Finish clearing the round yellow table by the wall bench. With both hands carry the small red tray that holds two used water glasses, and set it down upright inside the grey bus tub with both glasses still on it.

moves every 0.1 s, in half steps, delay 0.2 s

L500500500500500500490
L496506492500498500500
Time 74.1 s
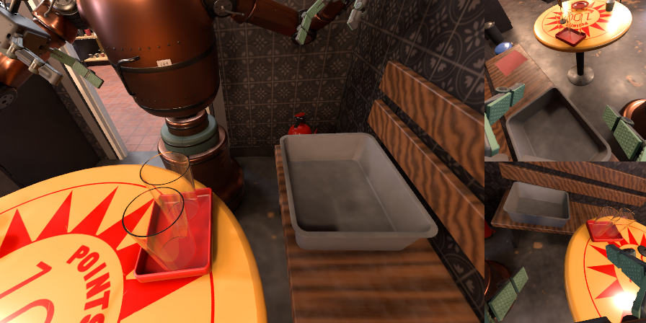C542 R405539366571567477511458410138e298553404 L548531399461567437440533573138e559546503

L490518476502492502475
L482540456506484504500
L474566438510476508474
L472590428512468508500
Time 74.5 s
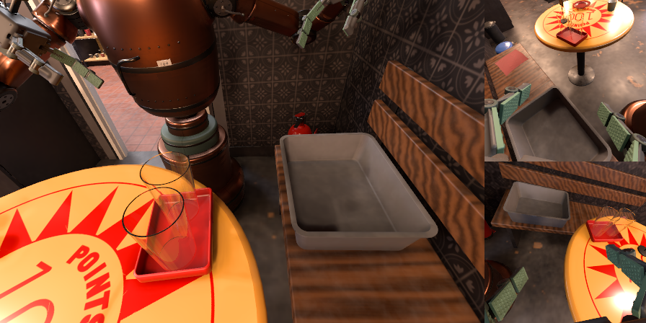C542 R405539366571567477511459410138e298553404 L547532398461567437439533572123e559546503

L470608426512464510479
L472618430512460510500
L472624434512460510478
L474626436514460510500
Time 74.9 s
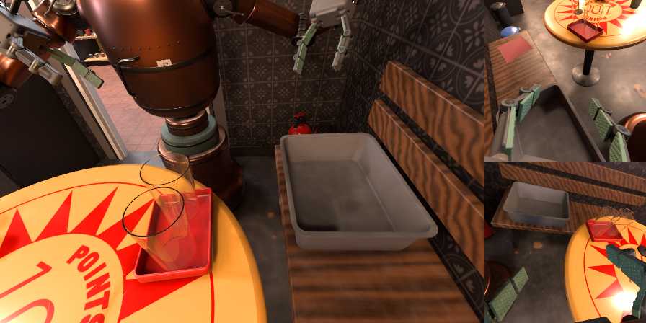C542 R405539366571567477511459410138e298553404 L542547385469570436425524562090e559548501

L476626438514462510482
L476628442514462510500
L478630444512462510479e488546460
L476630444512462510500e484554454
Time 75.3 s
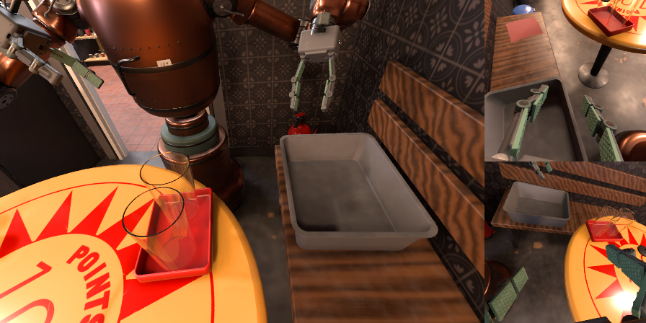C542 R405539366570567477511459410138e298553404 L538568375479574436412515546064e558552498

L478630444512462510500e478562448
L478628442512464508500e476564442
L478630444512466508500
L476626442510470508500
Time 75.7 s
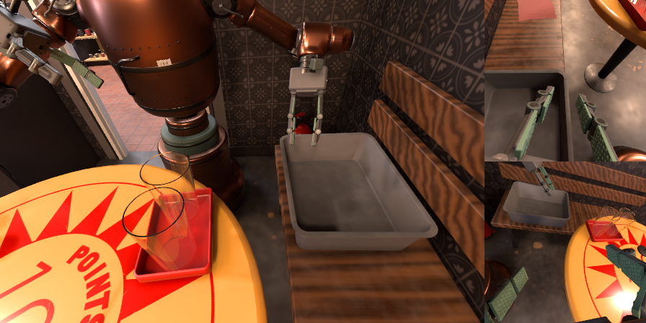C542 R405539366570567477511459410138e298552404 L535589366488577438404507527047e556560491

L474624440510472508500
L476606444508476506500
L480586452506482504500
L486556468504488502500
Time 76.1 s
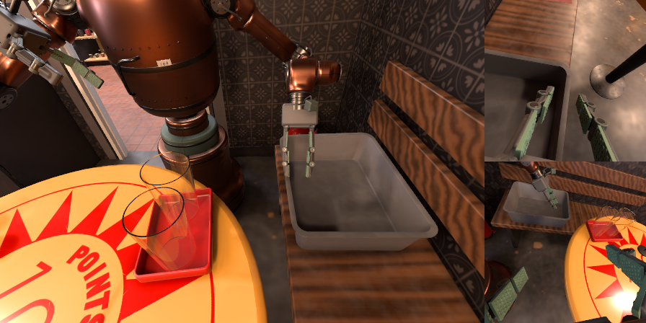C542 R405539366570567477511459410138e298553404 L531609356495581441401502511047e551571481

hold
hold
hold
hold
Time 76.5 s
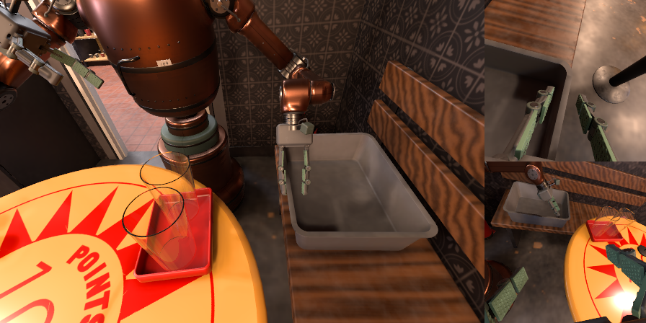C542 R405539366570567477511459410138e298552404 L529618351498582443400500504047e546577474

L500516492
L500534486
L500562474
L500578466
L498582462e468532470
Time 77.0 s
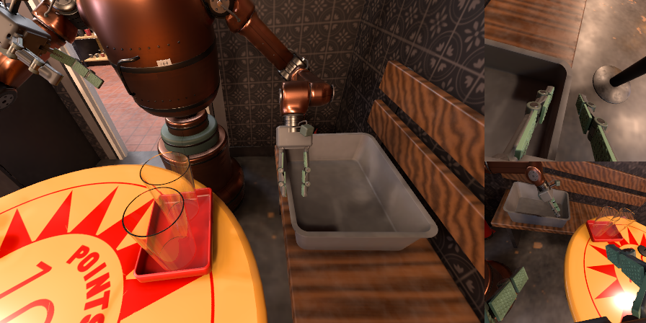C542 R405539366571567477511459410138e298553404 L529621350498582443400500504047e546578473

L498574462
L498560468
L498544474500500500500
L500528484
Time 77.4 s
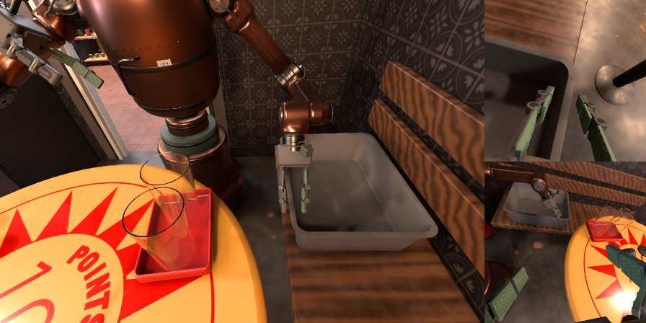C542 R405539366571567477511459410138e298553404 L529633344498582443400500504047e541582468

hold
L500504498
L500500500500500500460
L500498500500500500460
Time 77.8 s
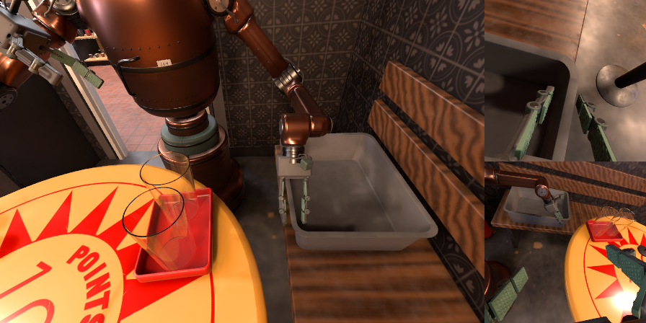C542 R405539366571567477511459410138e298553404 L529639341497582443400500504047e539584465

L500498500500500500460
L500498500500500500462
hold
hold
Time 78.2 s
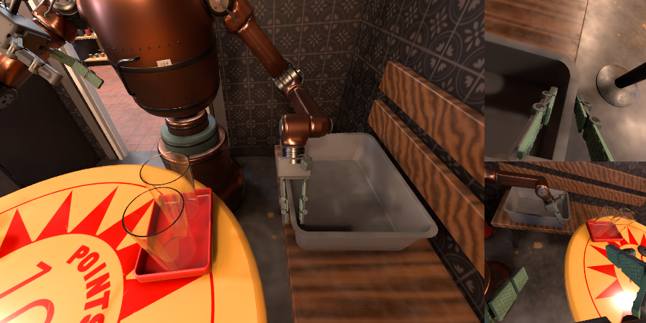C542 R405539366571567477511459410138e298553404 L529639340497582443400500504030e539584465

hold
hold
hold
hold
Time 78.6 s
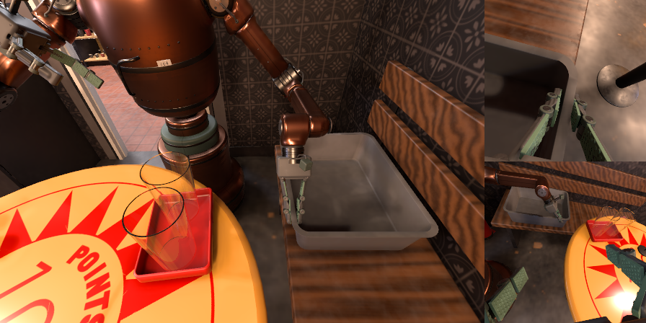C542 R405539366571567477511459410138e298553404 L529639340498582443400501504018e539584465

L496500502
L488502510498504510500
L476502520498508512500
L458502534498512512500
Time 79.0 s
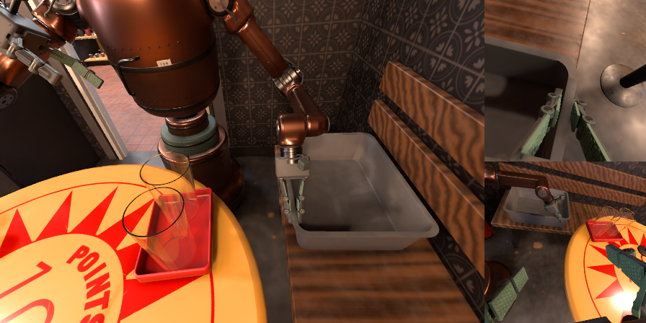C542 R405539366571567477511459410138e298553404 L529639340502583444400505504016e539584464

L444500546498516512500
L430500556498520512500
L422500564500522512500
L420500568500524514500
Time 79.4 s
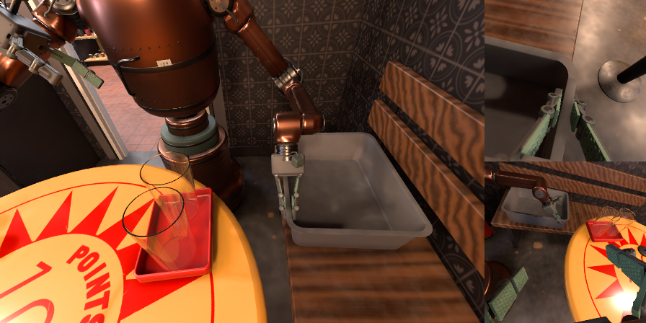C542 R405539366571567478511459410138e298553404 L524639345499582443401505509016e539584468

L422500570502524514500
L424502572502524514500
L424502572502524512500
L424502574502524512500e500486552
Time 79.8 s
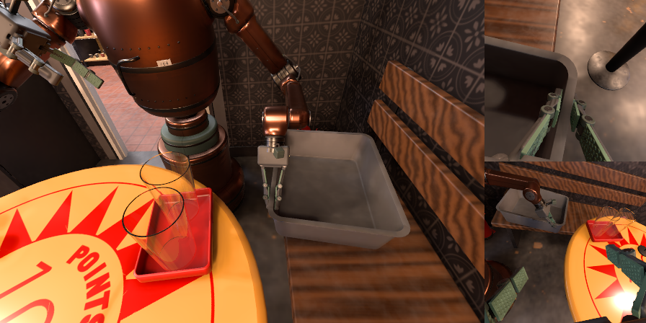C542 R405539366571567478511459410138e298553404 L514639354493582443402506519016e539583477

L424502574504524512500e500486550
L426502576504524512500
L428502576504524512500
L432502572504522512500
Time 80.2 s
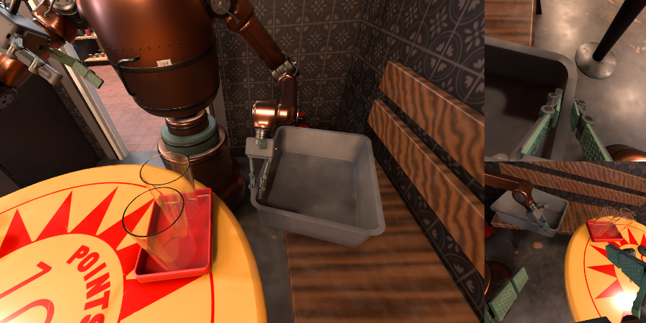C542 R405539366571567478511459410138e298553404 L501639367485582445406506534016e539581486

L440502564506520512500
L452500550506516512500
L464500538506512512518
hold
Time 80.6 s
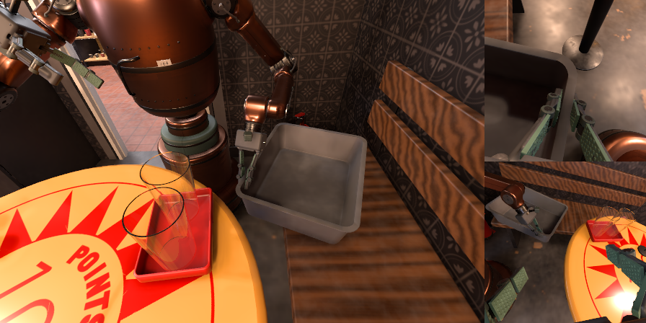C542 R405539366571567477511459410138e298553404 L490639378479582447411506545015e538579494

L490500510
hold
hold
hold
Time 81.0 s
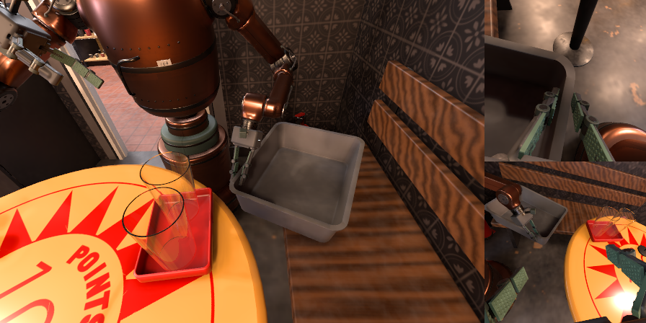C542 R405539366571567477511459410138e298553404 L486639383474582449413502549027e539577496

L502498502500500502503
L506486508
L510468520500500500509
L518440532
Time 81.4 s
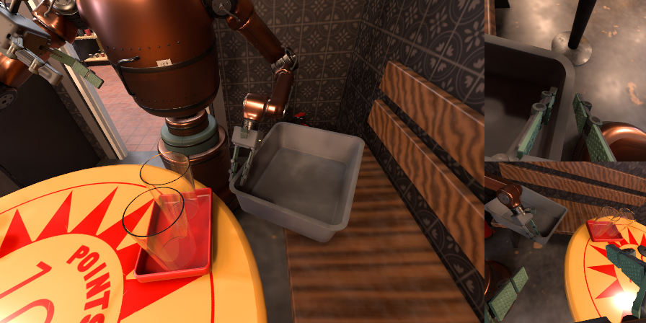C542 R405539366571567477511459410138e298553404 L485639383472582450413500550036e539577496

L522416540500500500511
L520398536
L514390526500500500508
L508400516
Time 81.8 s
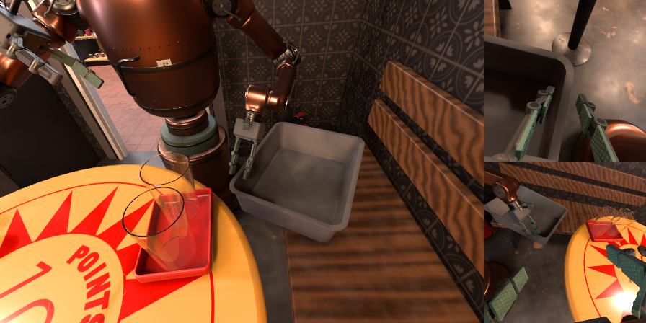C542 R405539366571567477511459410138e298553404 L488631388472582450413500549049e542572500

L506420510
L502450506
hold
hold
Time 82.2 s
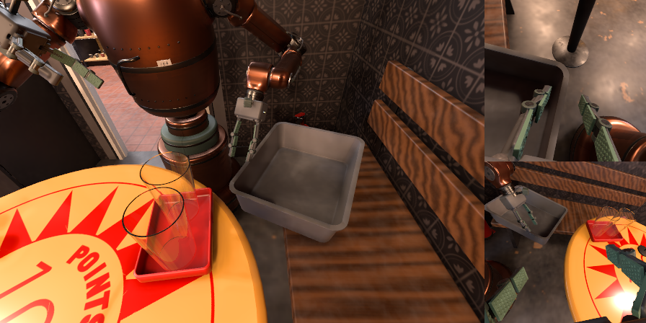C542 R405539366571567477511459410138e298553404 L490617391472582450413500549057e548564502

hold
hold
R502500494502502500495 L520488492
R506500486504506498485 L542476486500498502496
R512502472508512498500 L572456472500494504500
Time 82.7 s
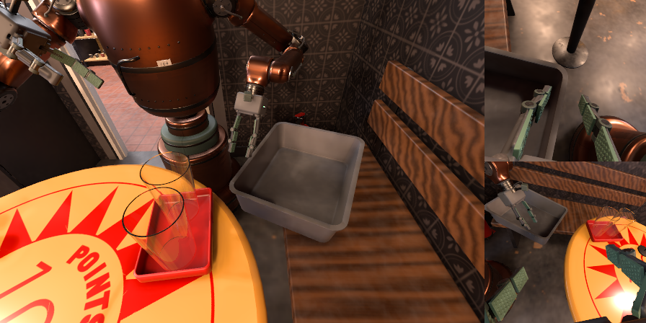C542 R405539366571567477511459410138e298553404 L490612391472582450413500549057e549564502

R518504460512518496478 L592440464502490506493
R522506450518524496500 L604426452502488508500
R524506444522528494482 L606418446502486508497
R526508442526534494500 L598412440502484508500
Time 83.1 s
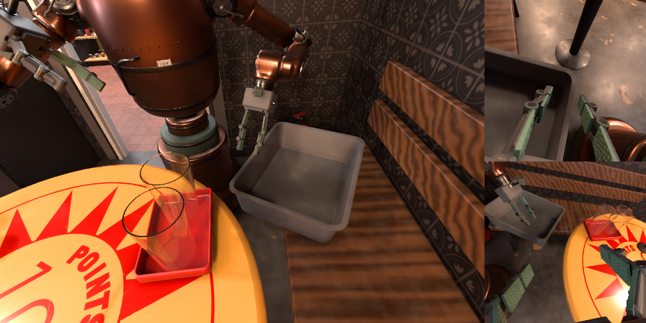C542 R407540363570567476505462408117e300552402 L499606388471582450412498547049e553558501

R526508440528538492480 L586410436502484508497
R526508442528540492500 L570414436502484510500
R526508444528540492486 L556420438502482510497
R524508446528540492500 L544424440502482510500
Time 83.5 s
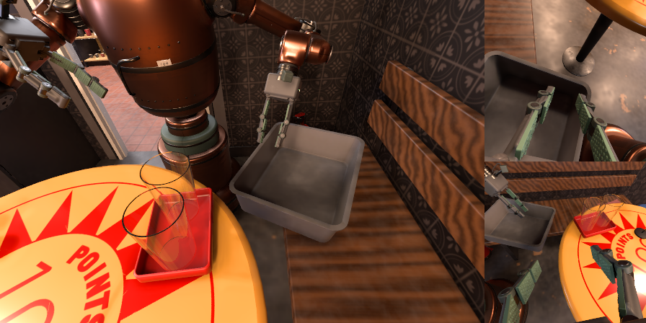C542 R410541354568568474491473404097e305551397 L514595380472581449409494541045e559552495

R522510448530542492484e540498472 L532428440502482510500
R520510448530542492500e542500474 L522432440502484508497
R522510450530542492484 L514436440502484508495
R522510452530540492500 L506440440502484508500
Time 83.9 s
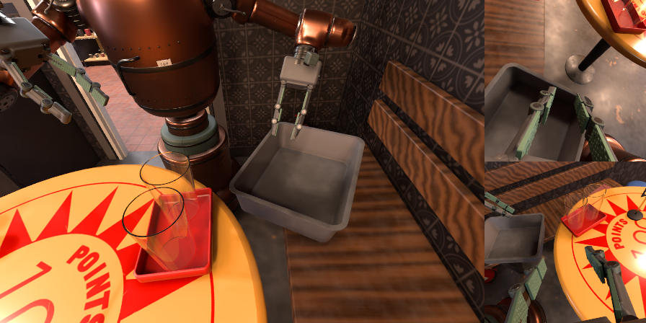C542 R415542344565570470466492406075e311550393 L524580369472580448406487531040e564548485

R520512452530540492484 L500442440502484510497
R520512452530540492500 L492446438502484510500
R520512452528542492483 L488446436502484510497
R522512454528542492500 L480450436502484510500
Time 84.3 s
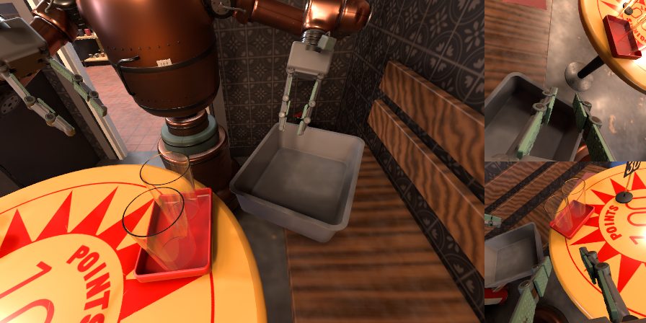C542 R419544336561573469445510417055e318550388 L525570359472580447404482522032e568543474

R522514452528542492482 L476452434502484510497
R520516452530540492500 L468456432502484510500
R520518450530540492493 L462460428502484510500e502472414
R522520448530540492500 L452464422502482510500e496474406
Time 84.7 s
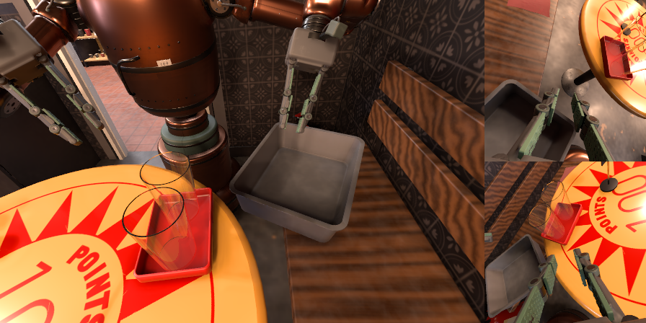C542 R422546328557575467429526435031e324548385 L523562349473579446404476513026e571537461

R524522446530540492500 L444470416502482510500
R526524442530540492500 L432476408502482510500
R526526440528540494500 L422484400502482510500
R528530438524536494500 L412498394500484510500
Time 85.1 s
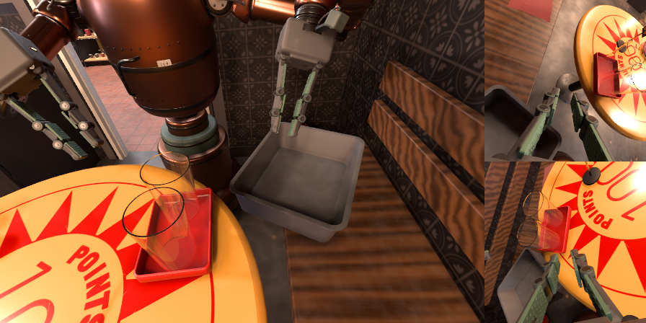C542 R426550320553579469418539458024e332547381 L516556336473579445405470503026e570532446

R526530442520530494500e552494484 L410508396500484510500e444534374
R520526452514522496500 L422516412500488508500e446538396
R514520466510516496500 L438516434500490506500
R508512480 L462512462
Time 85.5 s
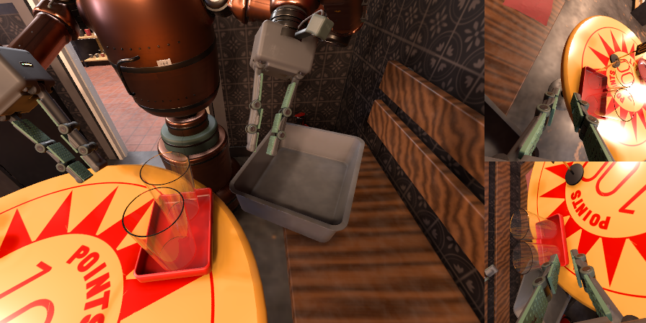C542 R430554310550582471413546482024e340544378 L503555319475578443406465494026e564532425

L480506482498498502500
R500500498500502500500
hold
hold
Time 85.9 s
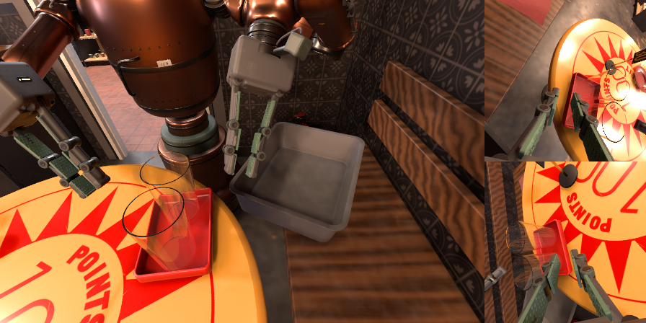C542 R432557305549582471413549490024e345544377 L495557311475578443408463489026e558536415

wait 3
R500498502
hold
L500498502
hold
hold
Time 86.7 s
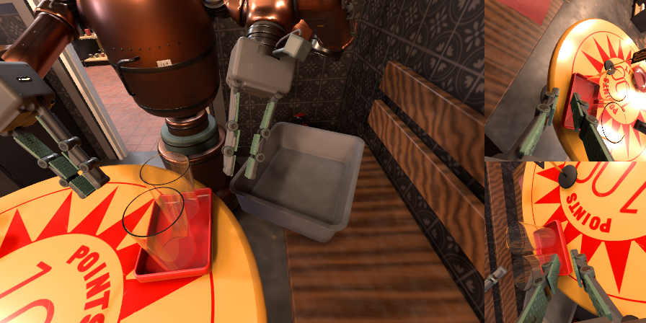C542 R432557305549582471413548491024e344544377 L495557311475578442408463490026e558537415

R510514500 L488514496
R522530498 L474532490
R538554496 L458556480
R548568492 L450570472
R552576490500502500500 L450574468
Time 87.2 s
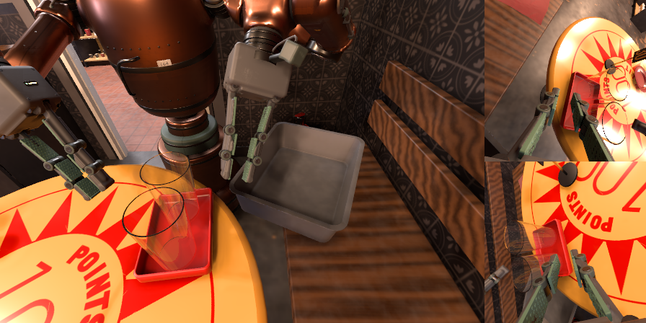C542 R434560305549582471413548491024e345545377 L493560310475578442408463490026e558538415

R550574488498502500500 L452572468500500502500
R544566488 L460564470
R536558488 L468556470
R530546490 L476544474
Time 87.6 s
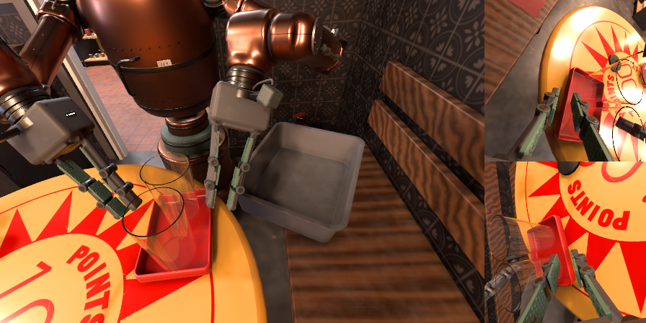C542 R442572303549582471413548491024e351548378 L485572305475578443408462490026e552544410

R522536492 L484534480
R514520494 L490520488
hold
L498502498
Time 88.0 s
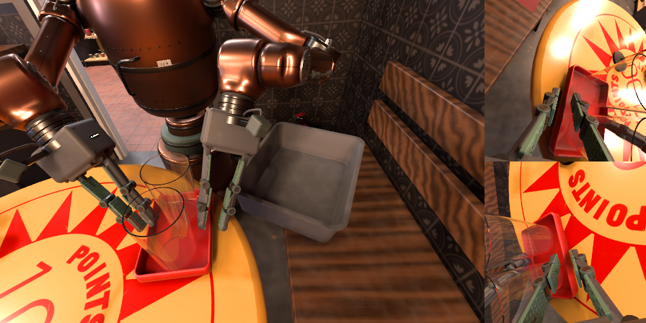C542 R447579301549582471413548491024e355550379 L481580300474578443408462490026e548549407

R500500500500500500476 L498500500500502500474
hold
hold
hold
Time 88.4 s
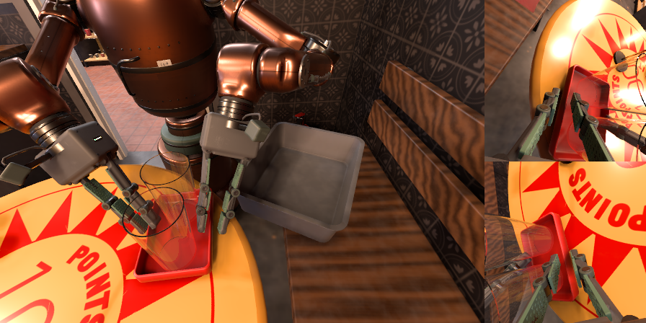C542 R448580301549582471413548491021e356551379 L481580300474578443408462490023e547549407

hold
hold
L502498502500498500500
hold
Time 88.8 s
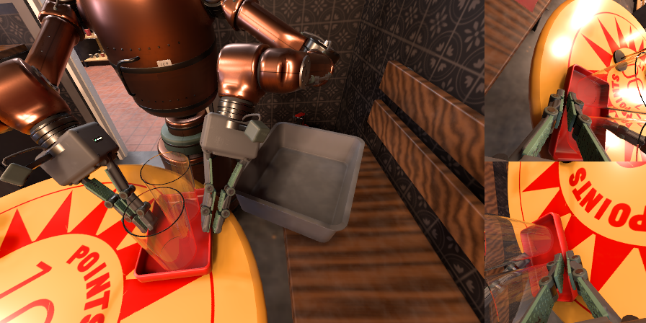C542 R448580301549582471413548491008e356551379 L481580300474578443408462491008e547549407

R498496502
R498492502 L502494500
R498488500 L502488500
R498478500 L502478500
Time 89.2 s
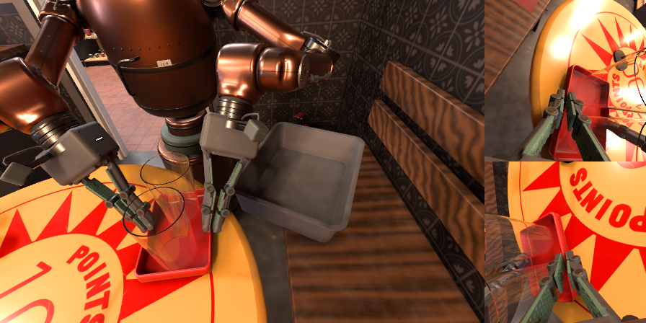C542 R448580301548583471412547490007e356550379 L481580300474578443407463492007e547549407

R498472500e500498500 L502470500
R496468502 L502466500
R498470502 L502470500
R498478500 L502478500
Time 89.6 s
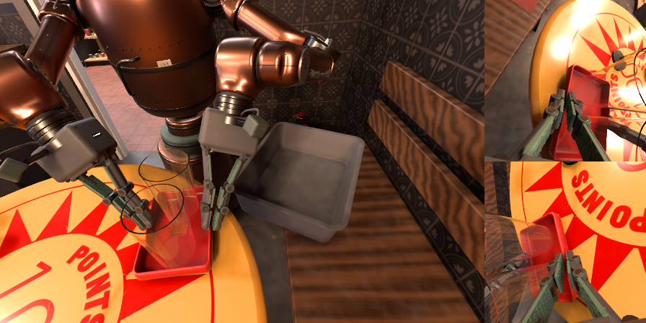C542 R448578301548583471412547490007e357549378 L481578300474578443407464492007e547548406

hold
hold
hold
hold
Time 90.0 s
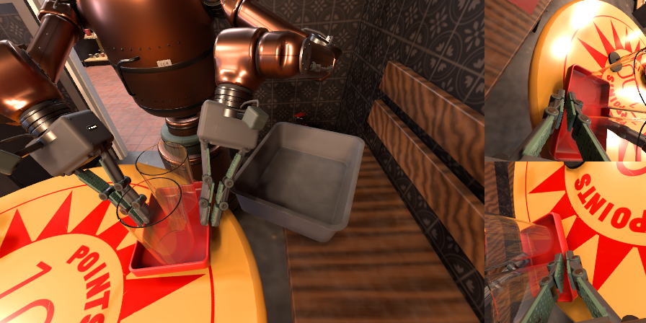C542 R448575301548583471412547490007e357548378 L481575300474578443407463491007e547547405

R506484506 L512482506
R520472514500502496500 L524470514
R542458528500500496500 L546458530498494502500
R564456540500498496500 L568454546498492502500
R586464552500494496500 L590464562498488502500
R602478562500492496500 L606478572500486504500
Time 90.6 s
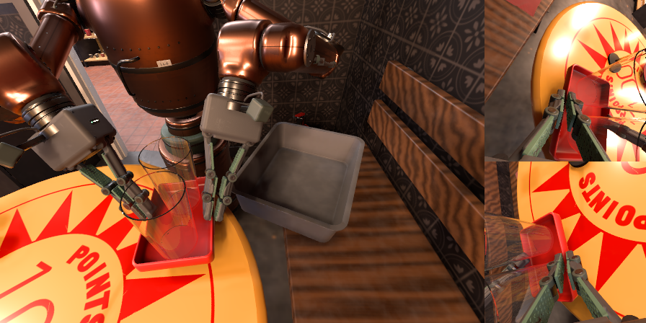C542 R451572303548583472412547490007e358547377 L483572302475578443407464491007e550545407

R610494568500490496500e566502508 L614494582500482504500e568476616
R612502570500488496500e568508512 L616500586500482504500
R610506572500486496500 L612504592500480502500
R606506574500484496500 L608506594500478502500
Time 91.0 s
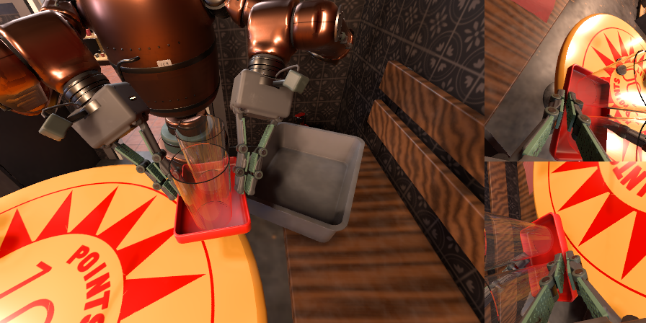C542 R463568310549583473413547486007e367544377 L496569311477578442408464487007e560540421

R604510578500484496500 L604508598500478502500
R600510580500484496500 L602510600500476502500
R598512584502484496500 L598510606500476502500e522486642
R594514588502482496500 L594512608500476502500e510500642
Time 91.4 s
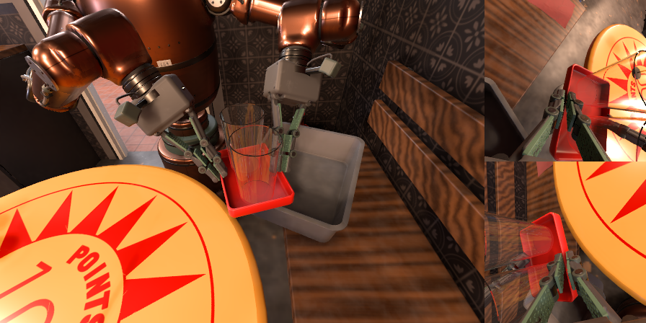C542 R484570323552583479415547476007e378544379 L516571327483578440410463478007e569535442

R590516592502482496500 L588516612500476502500
R586518594500482496500 L584518616500476502500
R580520600502484496500e548524532 L578520620498478502500
R576522604502484496500 L572522622498478502500
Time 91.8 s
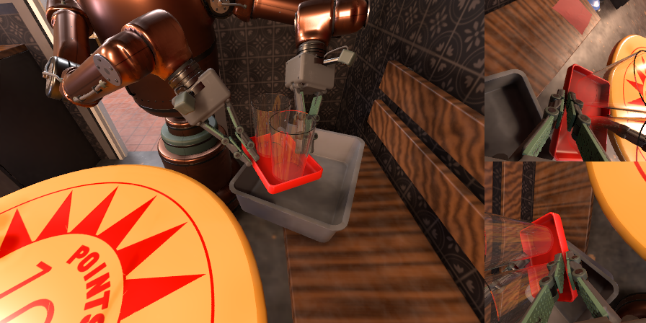C542 R497572335553583484417547468007e389544382 L529573342489578438412463469007e572534464

R572524606502486494500 L570522624500480502500
R570524608502486494500e536516528 L568524624498480502500
R568528610502488496500e534508524 L566528624498480502500
R566532608502488496500e532500518 L564532622498482504500
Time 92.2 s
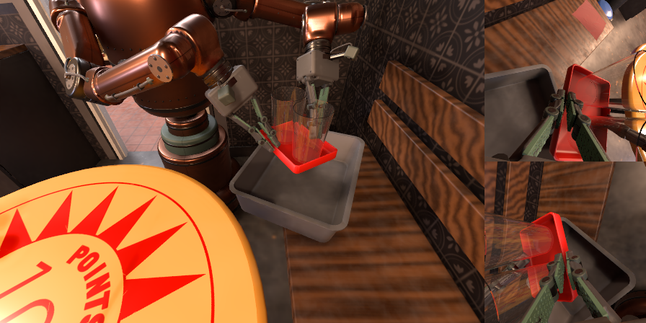C542 R511576351554583489421546460007e397547387 L542577361496578438416463460007e567538488

R560538600502492496500e528498516 L558536612500484502500
R552540588502494496500 L552538596500486502500
R538536568502496496500 L538536572
R526528548e512508512 L528528550
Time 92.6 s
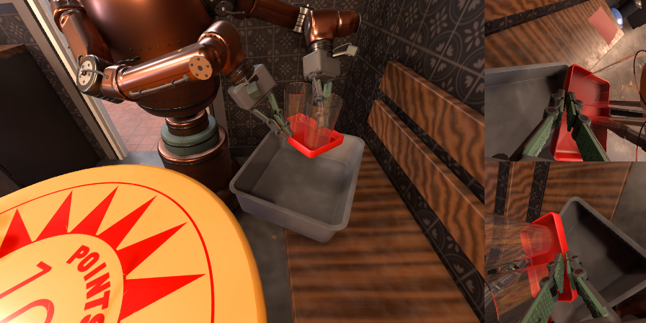C542 R523582370555583495425547453007e403546390 L553583383501578437420463453007e557541511

R514518528 L516518528
hold
hold
hold
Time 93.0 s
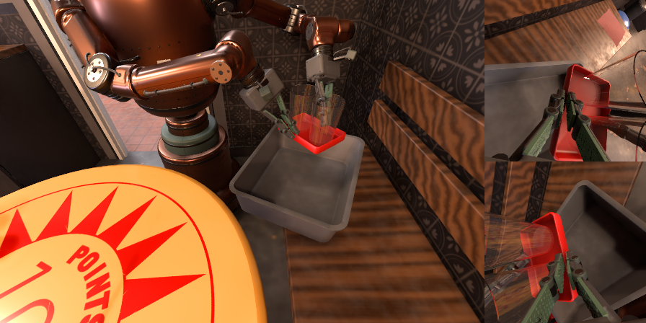C542 R529588379556583496427547451007e406547393 L559588393503578438421464450007e550542521

hold
hold
R498506500e492506490 L500506500e492516502
R498520500e490514480 L500520500e488536500
R498540500e488528470 L500540500e482556498
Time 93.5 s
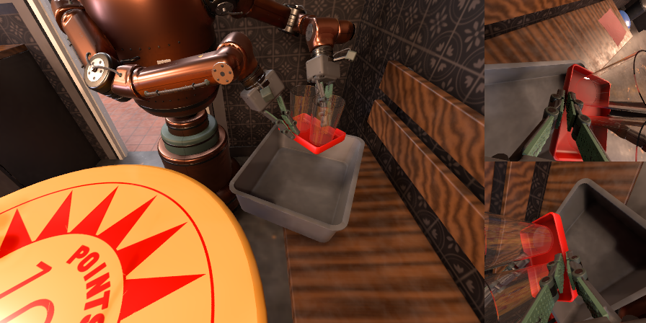C542 R529589379556583496427547451007e407547393 L559589393504578438421464450007e549542521

R498556498e488542466 L500556498e478570496
R498568500504502496500e488552466 L500568498500496504500e476576496
R496566500e490554468 L500564500e476572496
R496558500e490554470 L500558500e478564496
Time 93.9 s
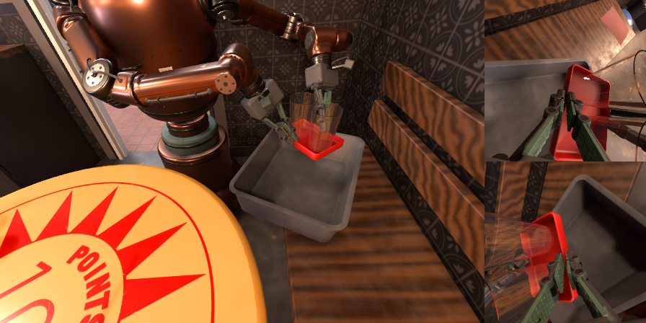C542 R529596379556583496427547451007e406549389 L559596393504578438421464450007e547548521

R496550500e492552472 L500550500e480556498
R498546500e492550472 L500546500e480552498
R498546500e494550472 L502546500e480552498
R498546500e494550470 L502546500e480552498
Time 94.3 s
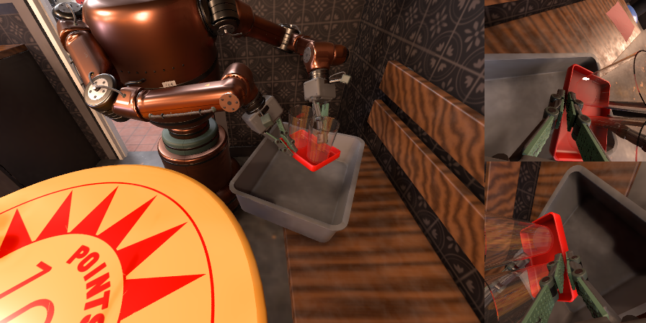C542 R529606379556583497427548451007e405557385 L559606393504579439421464450007e544559520

R496546500e494550470 L500546500e478552498
R496542500e492548468 L500542500e478550500
R496532500500504498500e494542466 L500532500496496504500e478546500
Re496524472 Le484534500
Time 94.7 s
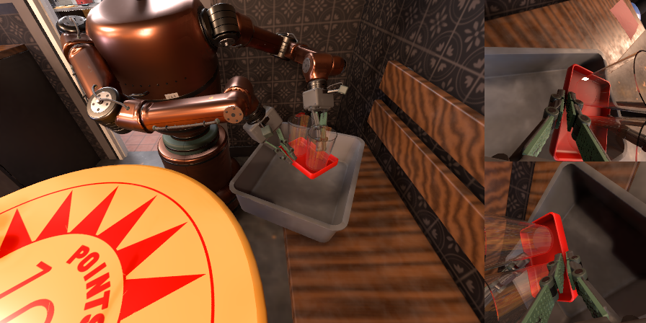C542 R529614379556583497427548451007e405565381 L559615393504579439421464450007e541566520

hold
R498496500500502496500
hold
hold
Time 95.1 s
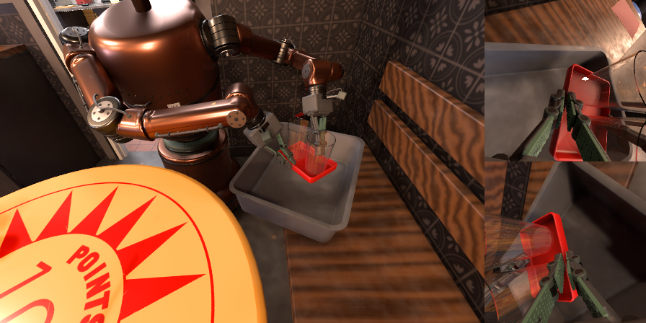C542 R529618379556583497427547451007e406569376 L559618393503578438421464450007e539572519

hold
hold
R496516500 L500518498
R496540498 L498542498
R496574498 L500576498
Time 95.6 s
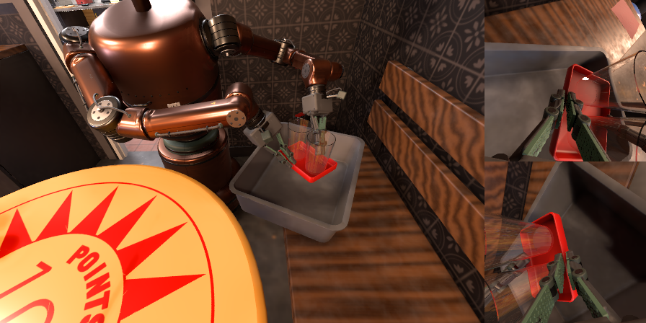C542 R529618380556583497427547451007e406569376 L559618394504578438421464450007e539572520

R498600500 L500600500
R498618500 L500618500
R496626502 L500626500
R496622500 L500622500
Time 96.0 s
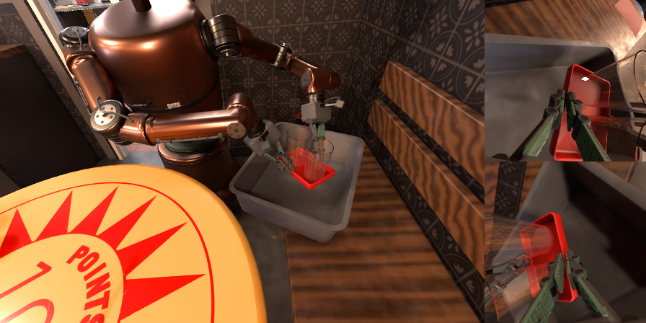C542 R529627379556583497427547451007e405574378 L559628393503578438421463450007e536577519

R496612502 L500612500
R498590502 L500590502
R496568502 L500568502
R498546500 L500544500
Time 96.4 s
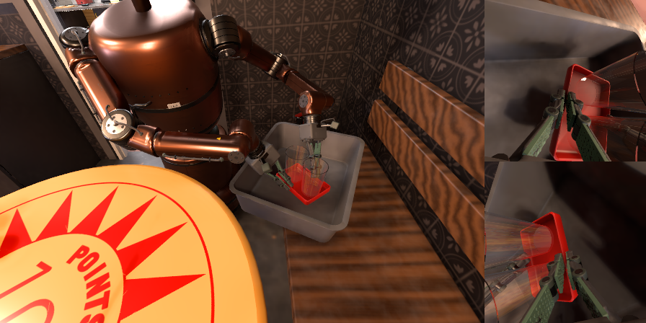C542 R529647379556583497427548451007e405583383 L559648393503578438421463450007e531587517

R496530500 L500530500
R498516500
L500506500
L500502500
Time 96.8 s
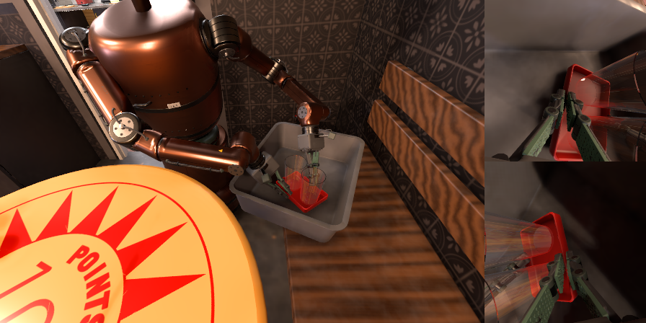C542 R529657379556583497427547451007e406587387 L559658393503578438421463450007e529591516

R498500500502502500500
hold
hold
hold
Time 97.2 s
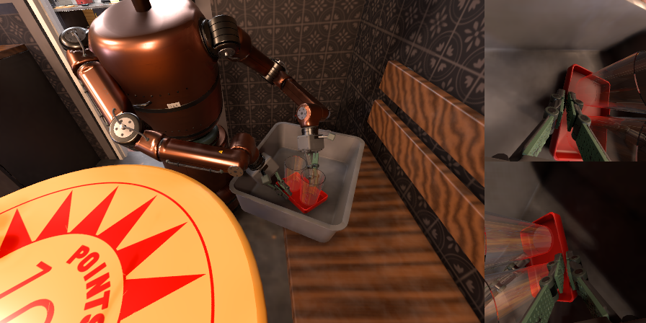C542 R529658379556583496427548451007e406587387 L559658393504578437421464450007e528591516

L500500500500500500500
hold
hold
hold
R498500500502502498518 L500500500500498502518
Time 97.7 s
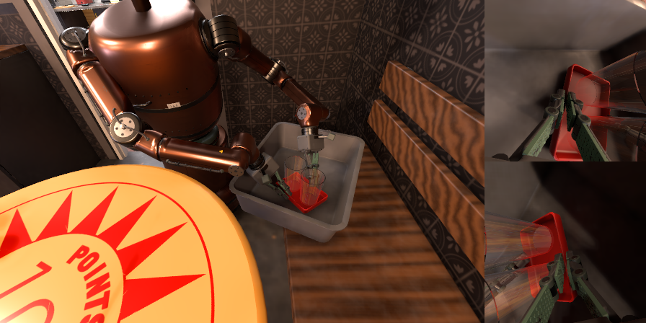C542 R529658379556583496427547451007e407587387 L559658393504578438421464451007e529591516

hold
hold
hold
hold
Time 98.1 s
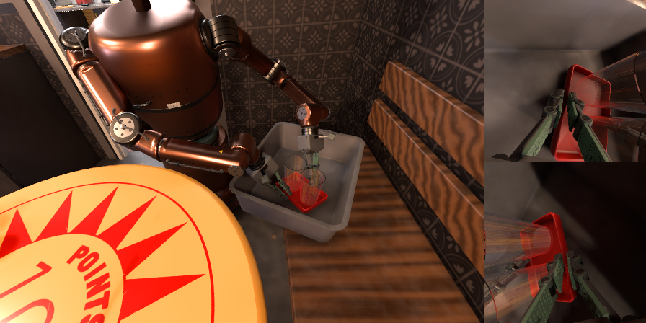C542 R529658379556583496427547451010e406587387 L559658393504578438421465450011e529591516

hold
R494492500 L498494504498498502500
R484476502 L498482514498496504500
R474452502500504502500 L500466526
R474424502500510504500 L502446538
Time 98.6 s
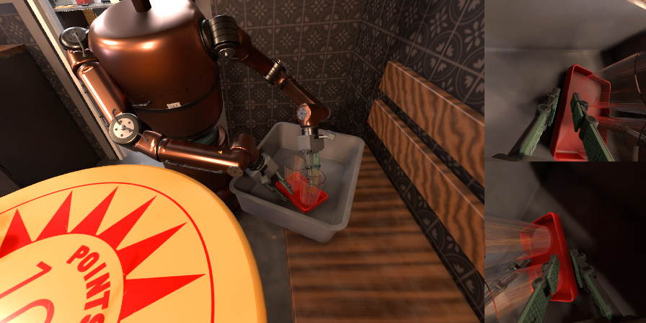C542 R529658379557582496427548452025e406588387 L559658393504578438421464450025e528591516

R480400500502518506500 L508430540
R488380500502524508500 L512412540
R492366500502526508503 L514398532
R492358500502520508500 L510388522
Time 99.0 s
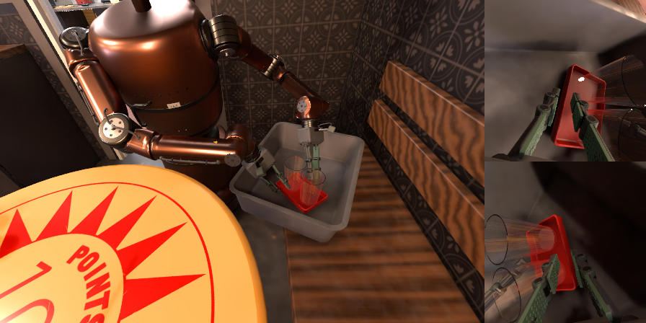C542 R525648379555583494424547455025e402584382 L559651398504578437423462449025e527586521

R486356498500514504516 L504384510
R476356496500512502500 L500384494500498500500
R464360494500512500521 L494394476502496498503
R452362492500514500500 L484412450506490496500
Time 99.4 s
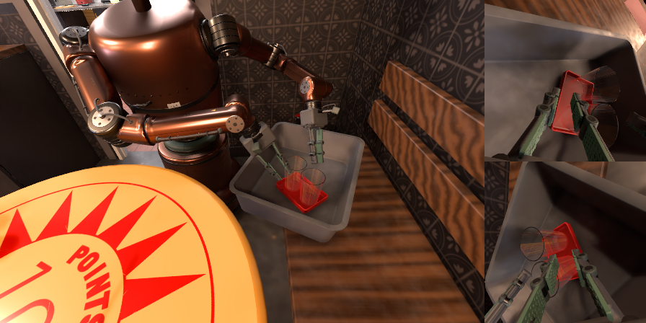C542 R524629379552585489418545464030e403572376 L561636403504578437423462449025e529575526

R444366490500514500512 L476436424508486494510
R436370488500516500500 L468462404512480492500
R428376488500518500500 L468480394514476488512
R418382486500520498500 L466490390516474486500
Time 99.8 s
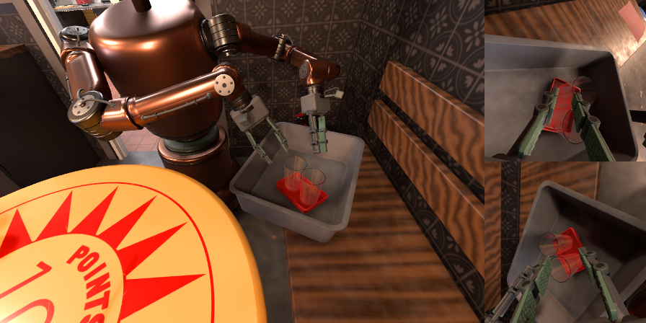C542 R518606378551585485416545470054e399562370 L560620398506579439424464446029e539568522

R408390484500520498500 L468492388516470484511
R398400480498520498500 L468494388516468484500
R388410478498518498500 L468494388518468484500
R378424478498518498500 L466496390518468486500
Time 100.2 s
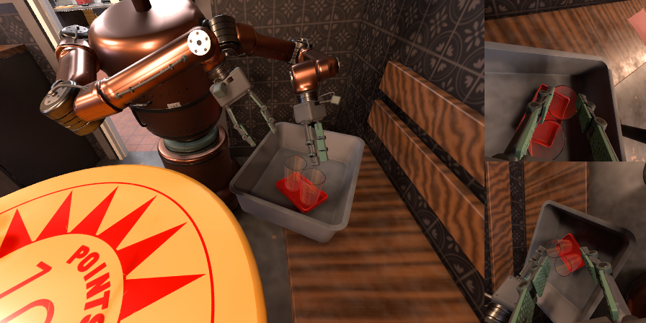C542 R504584376550584479414546480060e392553364 L554617379520583448431475432048e557570498

R374438478500516498500 L466496392518470486500e552450266
R378454478500514500500e410494480 L470498402514474488500e532424286
R384464480500512500500 L476500410512478488500e514426314
R382472480500510500500 L476502410510482492500
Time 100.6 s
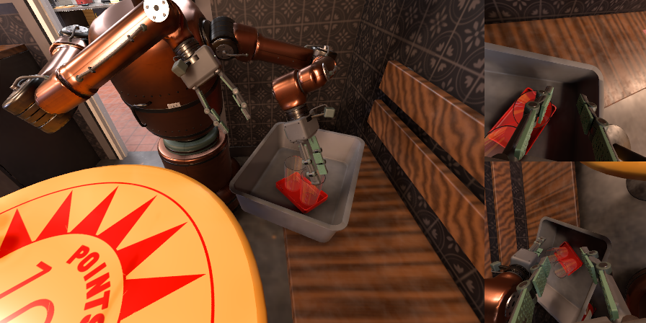C542 R486571372549583473413548488060e378547359 L548617361535585462443487419050e570568461

R376472478500508500500 L472504404508484494500
R380474478500506500500 L468502406506490496500e464536374
R396478482500504502500 L470502418e466520398
R428484488 L478500444502498498500e480502434
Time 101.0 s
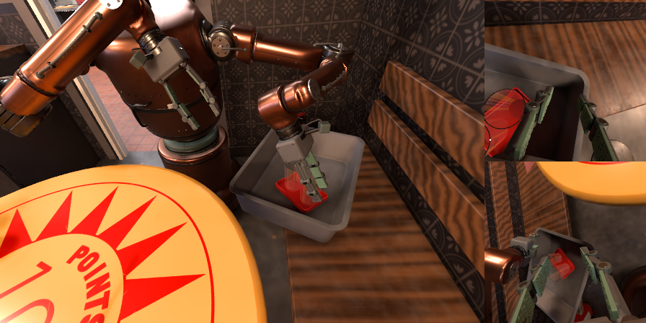C542 R467565369548582469413549493060e363548357 L545617346545585472452496412050e570561432

L488500470
R486498498
L498500498
hold
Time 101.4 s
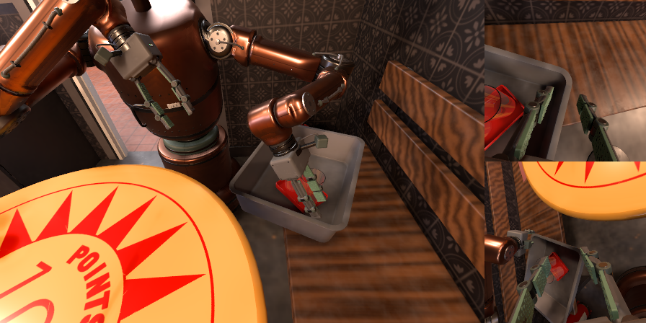C542 R453562367548582468413549495060e351548357 L541618335547585475455499411050e565564418

hold
L502516498
L506534496500502500500
L510560494500504500500
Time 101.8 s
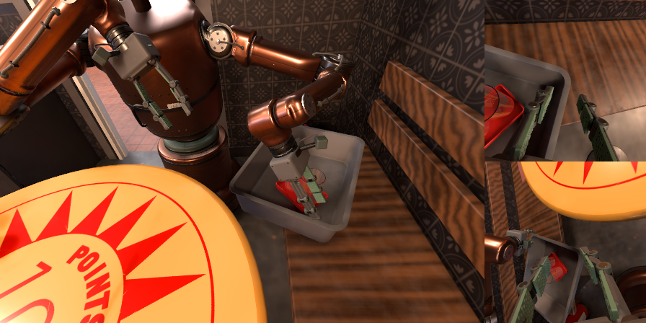C542 R452562366547582469412548495060e350548357 L540618334547585475455499411050e565563418

L516576492500506500500
L520582490
L524576488
L522562488
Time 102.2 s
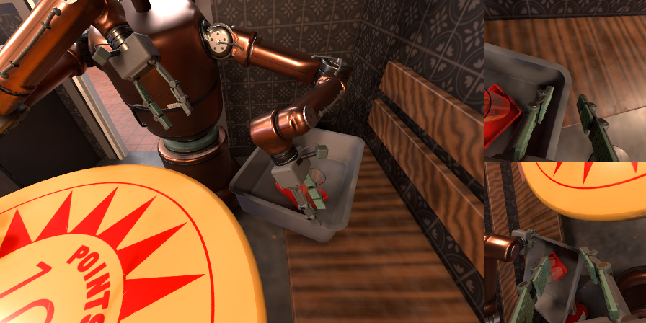C542 R453562366547582469412548495060e351547357 L542625333547585475453499411050e565567419

L520544490
L512526494
hold
hold
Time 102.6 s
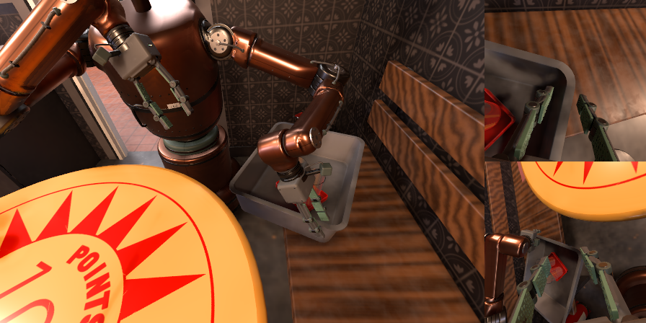C542 R453562366547582469412548495060e351547357 L546637331546585474453499412050e564571420

L500498500500500500460
L500498500500500500460
L500498500500500500460
L500498500500500500460
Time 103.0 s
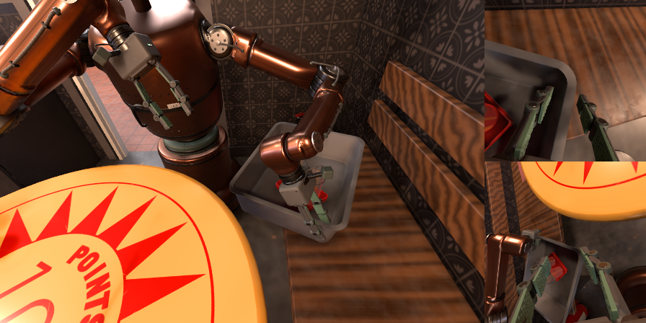C542 R453562366547582469412548495060e351547357 L546638331546585474452499412049e564572420

L500498500500500500463
hold
hold
hold
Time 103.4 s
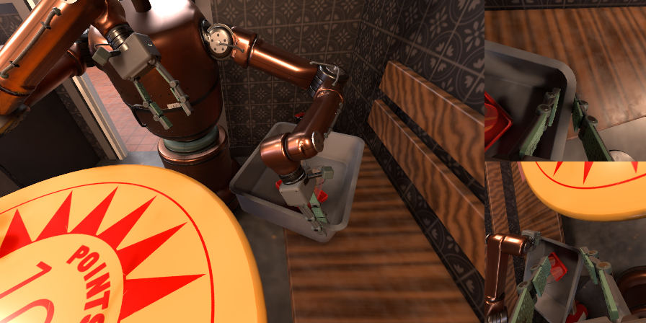C542 R453562366547582469412548495060e351548357 L546638331546585474452499412020e564571420

hold
hold
hold
L512498496496496502500
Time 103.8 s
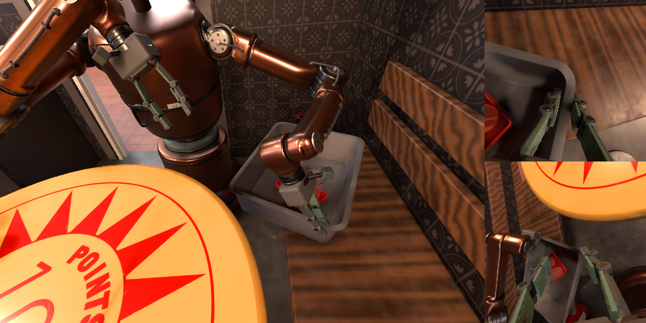C542 R453562366547582469412548495060e350548357 L546638331547585475452501412019e564572420

L528498492494492502500
L552498486494488502500
L570498480494482502500
L588498476494480502500
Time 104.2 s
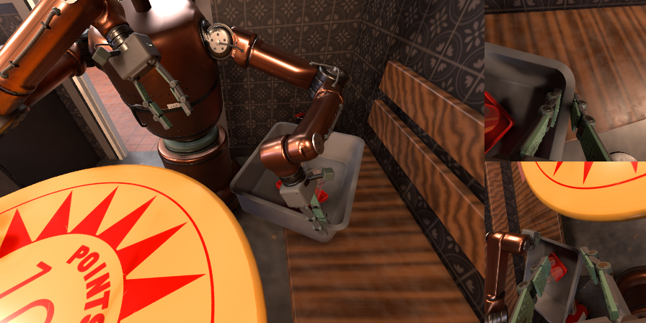C542 R453562366547582469412548495060e351547357 L548638331548585477453502412018e563572419

L600498474492476502500
L606498474492476502500
L608498476492474502500
L610498478492474500500
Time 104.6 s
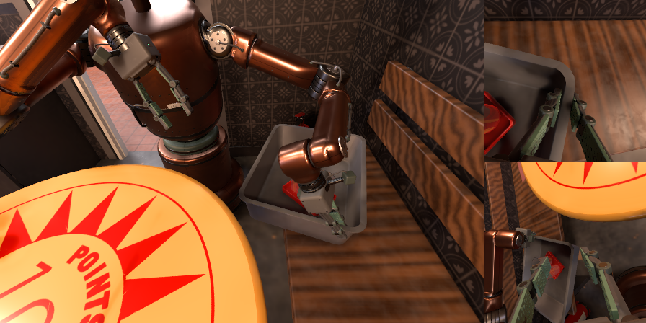C542 R453562366547582469412548495060e351547357 L561638327550585483463503407018e563571418

L610498480492474500500
L612498482490474500500
L610498484490474500500
L602498486490476498500
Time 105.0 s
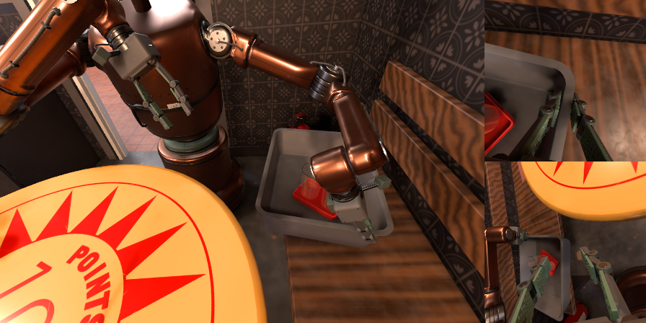C542 R453562366547582469412548495060e350547357 L578638324551585491477503403018e562570415

L590498488490480498500
L570498492490486498500
L550498496490490498520
L530498496
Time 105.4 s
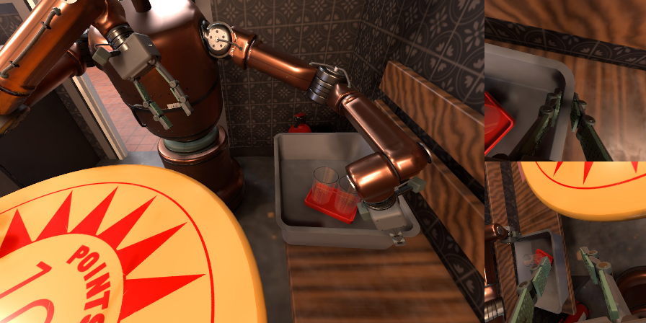C542 R453562366547582469412548495060e351547357 L595638321552585498491503400018e560569409

hold
hold
hold
hold
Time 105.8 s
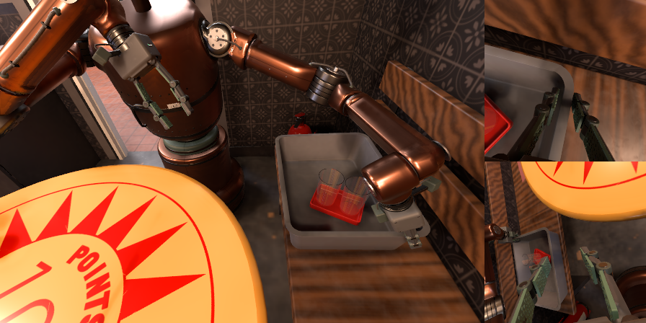C542 R453562366547582469412548495060e351547357 L602638321553585498496501400032e560569408

L496496500500500500503
L488482500
L476462502500500500507
L462432504
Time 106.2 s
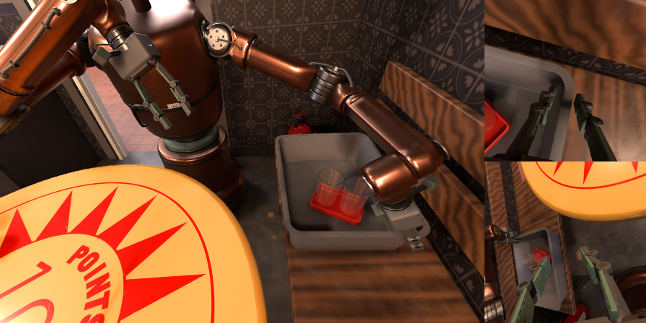C542 R453562366547582469412548495060e351548357 L602638321553585497495499400039e560569409

L452408506500500500507
L450388510e516458510
L450378514500500500507
L454374518
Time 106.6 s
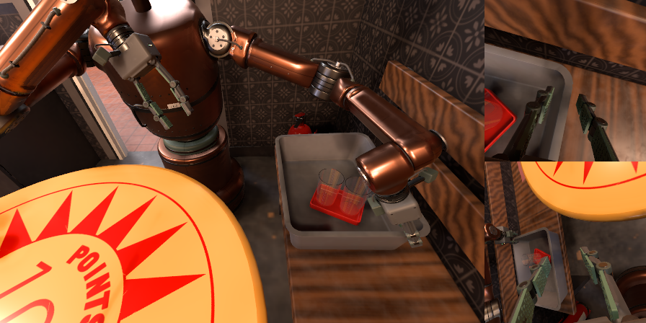C542 R453562366547583469412548495060e351548357 L597630321553585497495499400050e562565410

L458376520502498500505
L464394516
L470416512502498502500
L482446508e504468498
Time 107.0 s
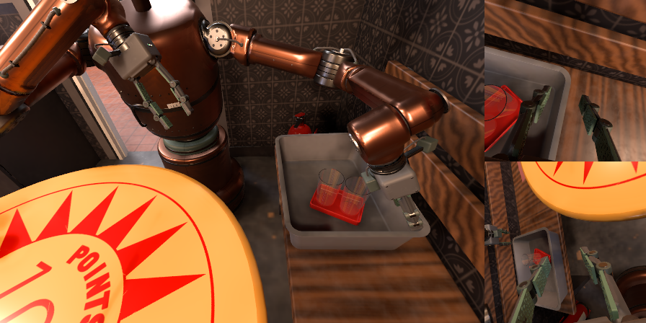C542 R453562366547583469412548495060e350547357 L589610324554584496495499400061e565557413

hold
hold
hold
hold
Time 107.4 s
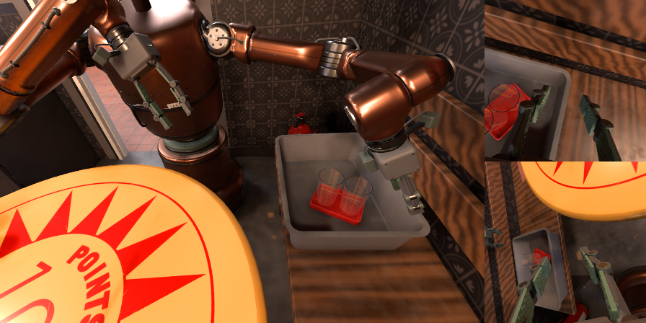C542 R453562366547582469412548495060e350547357 L586599325553585497496499400061e566551413

hold
hold
hold
hold
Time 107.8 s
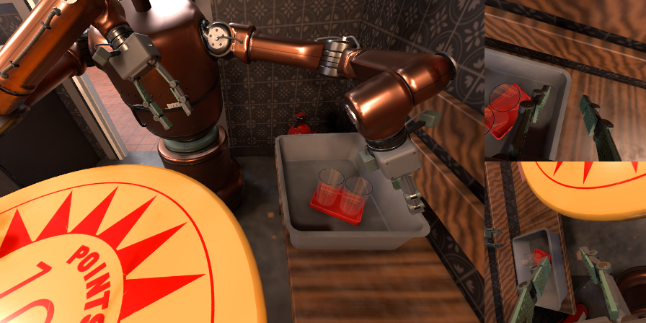C542 R453562366547582469412548495060e350547357 L586599325553585497496499400061e566551412

hold
hold
hold
hold
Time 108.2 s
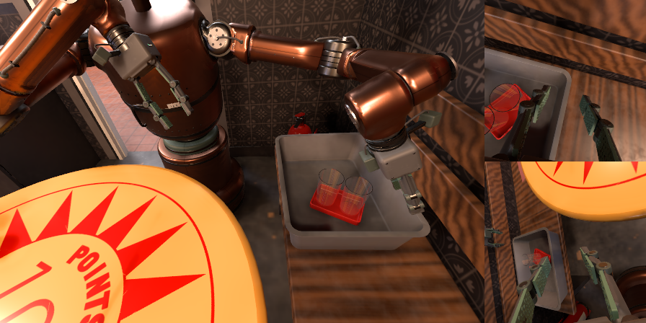C542 R453562366547582469412548495060e350547357 L586599325553585497496499400061e566551412

done
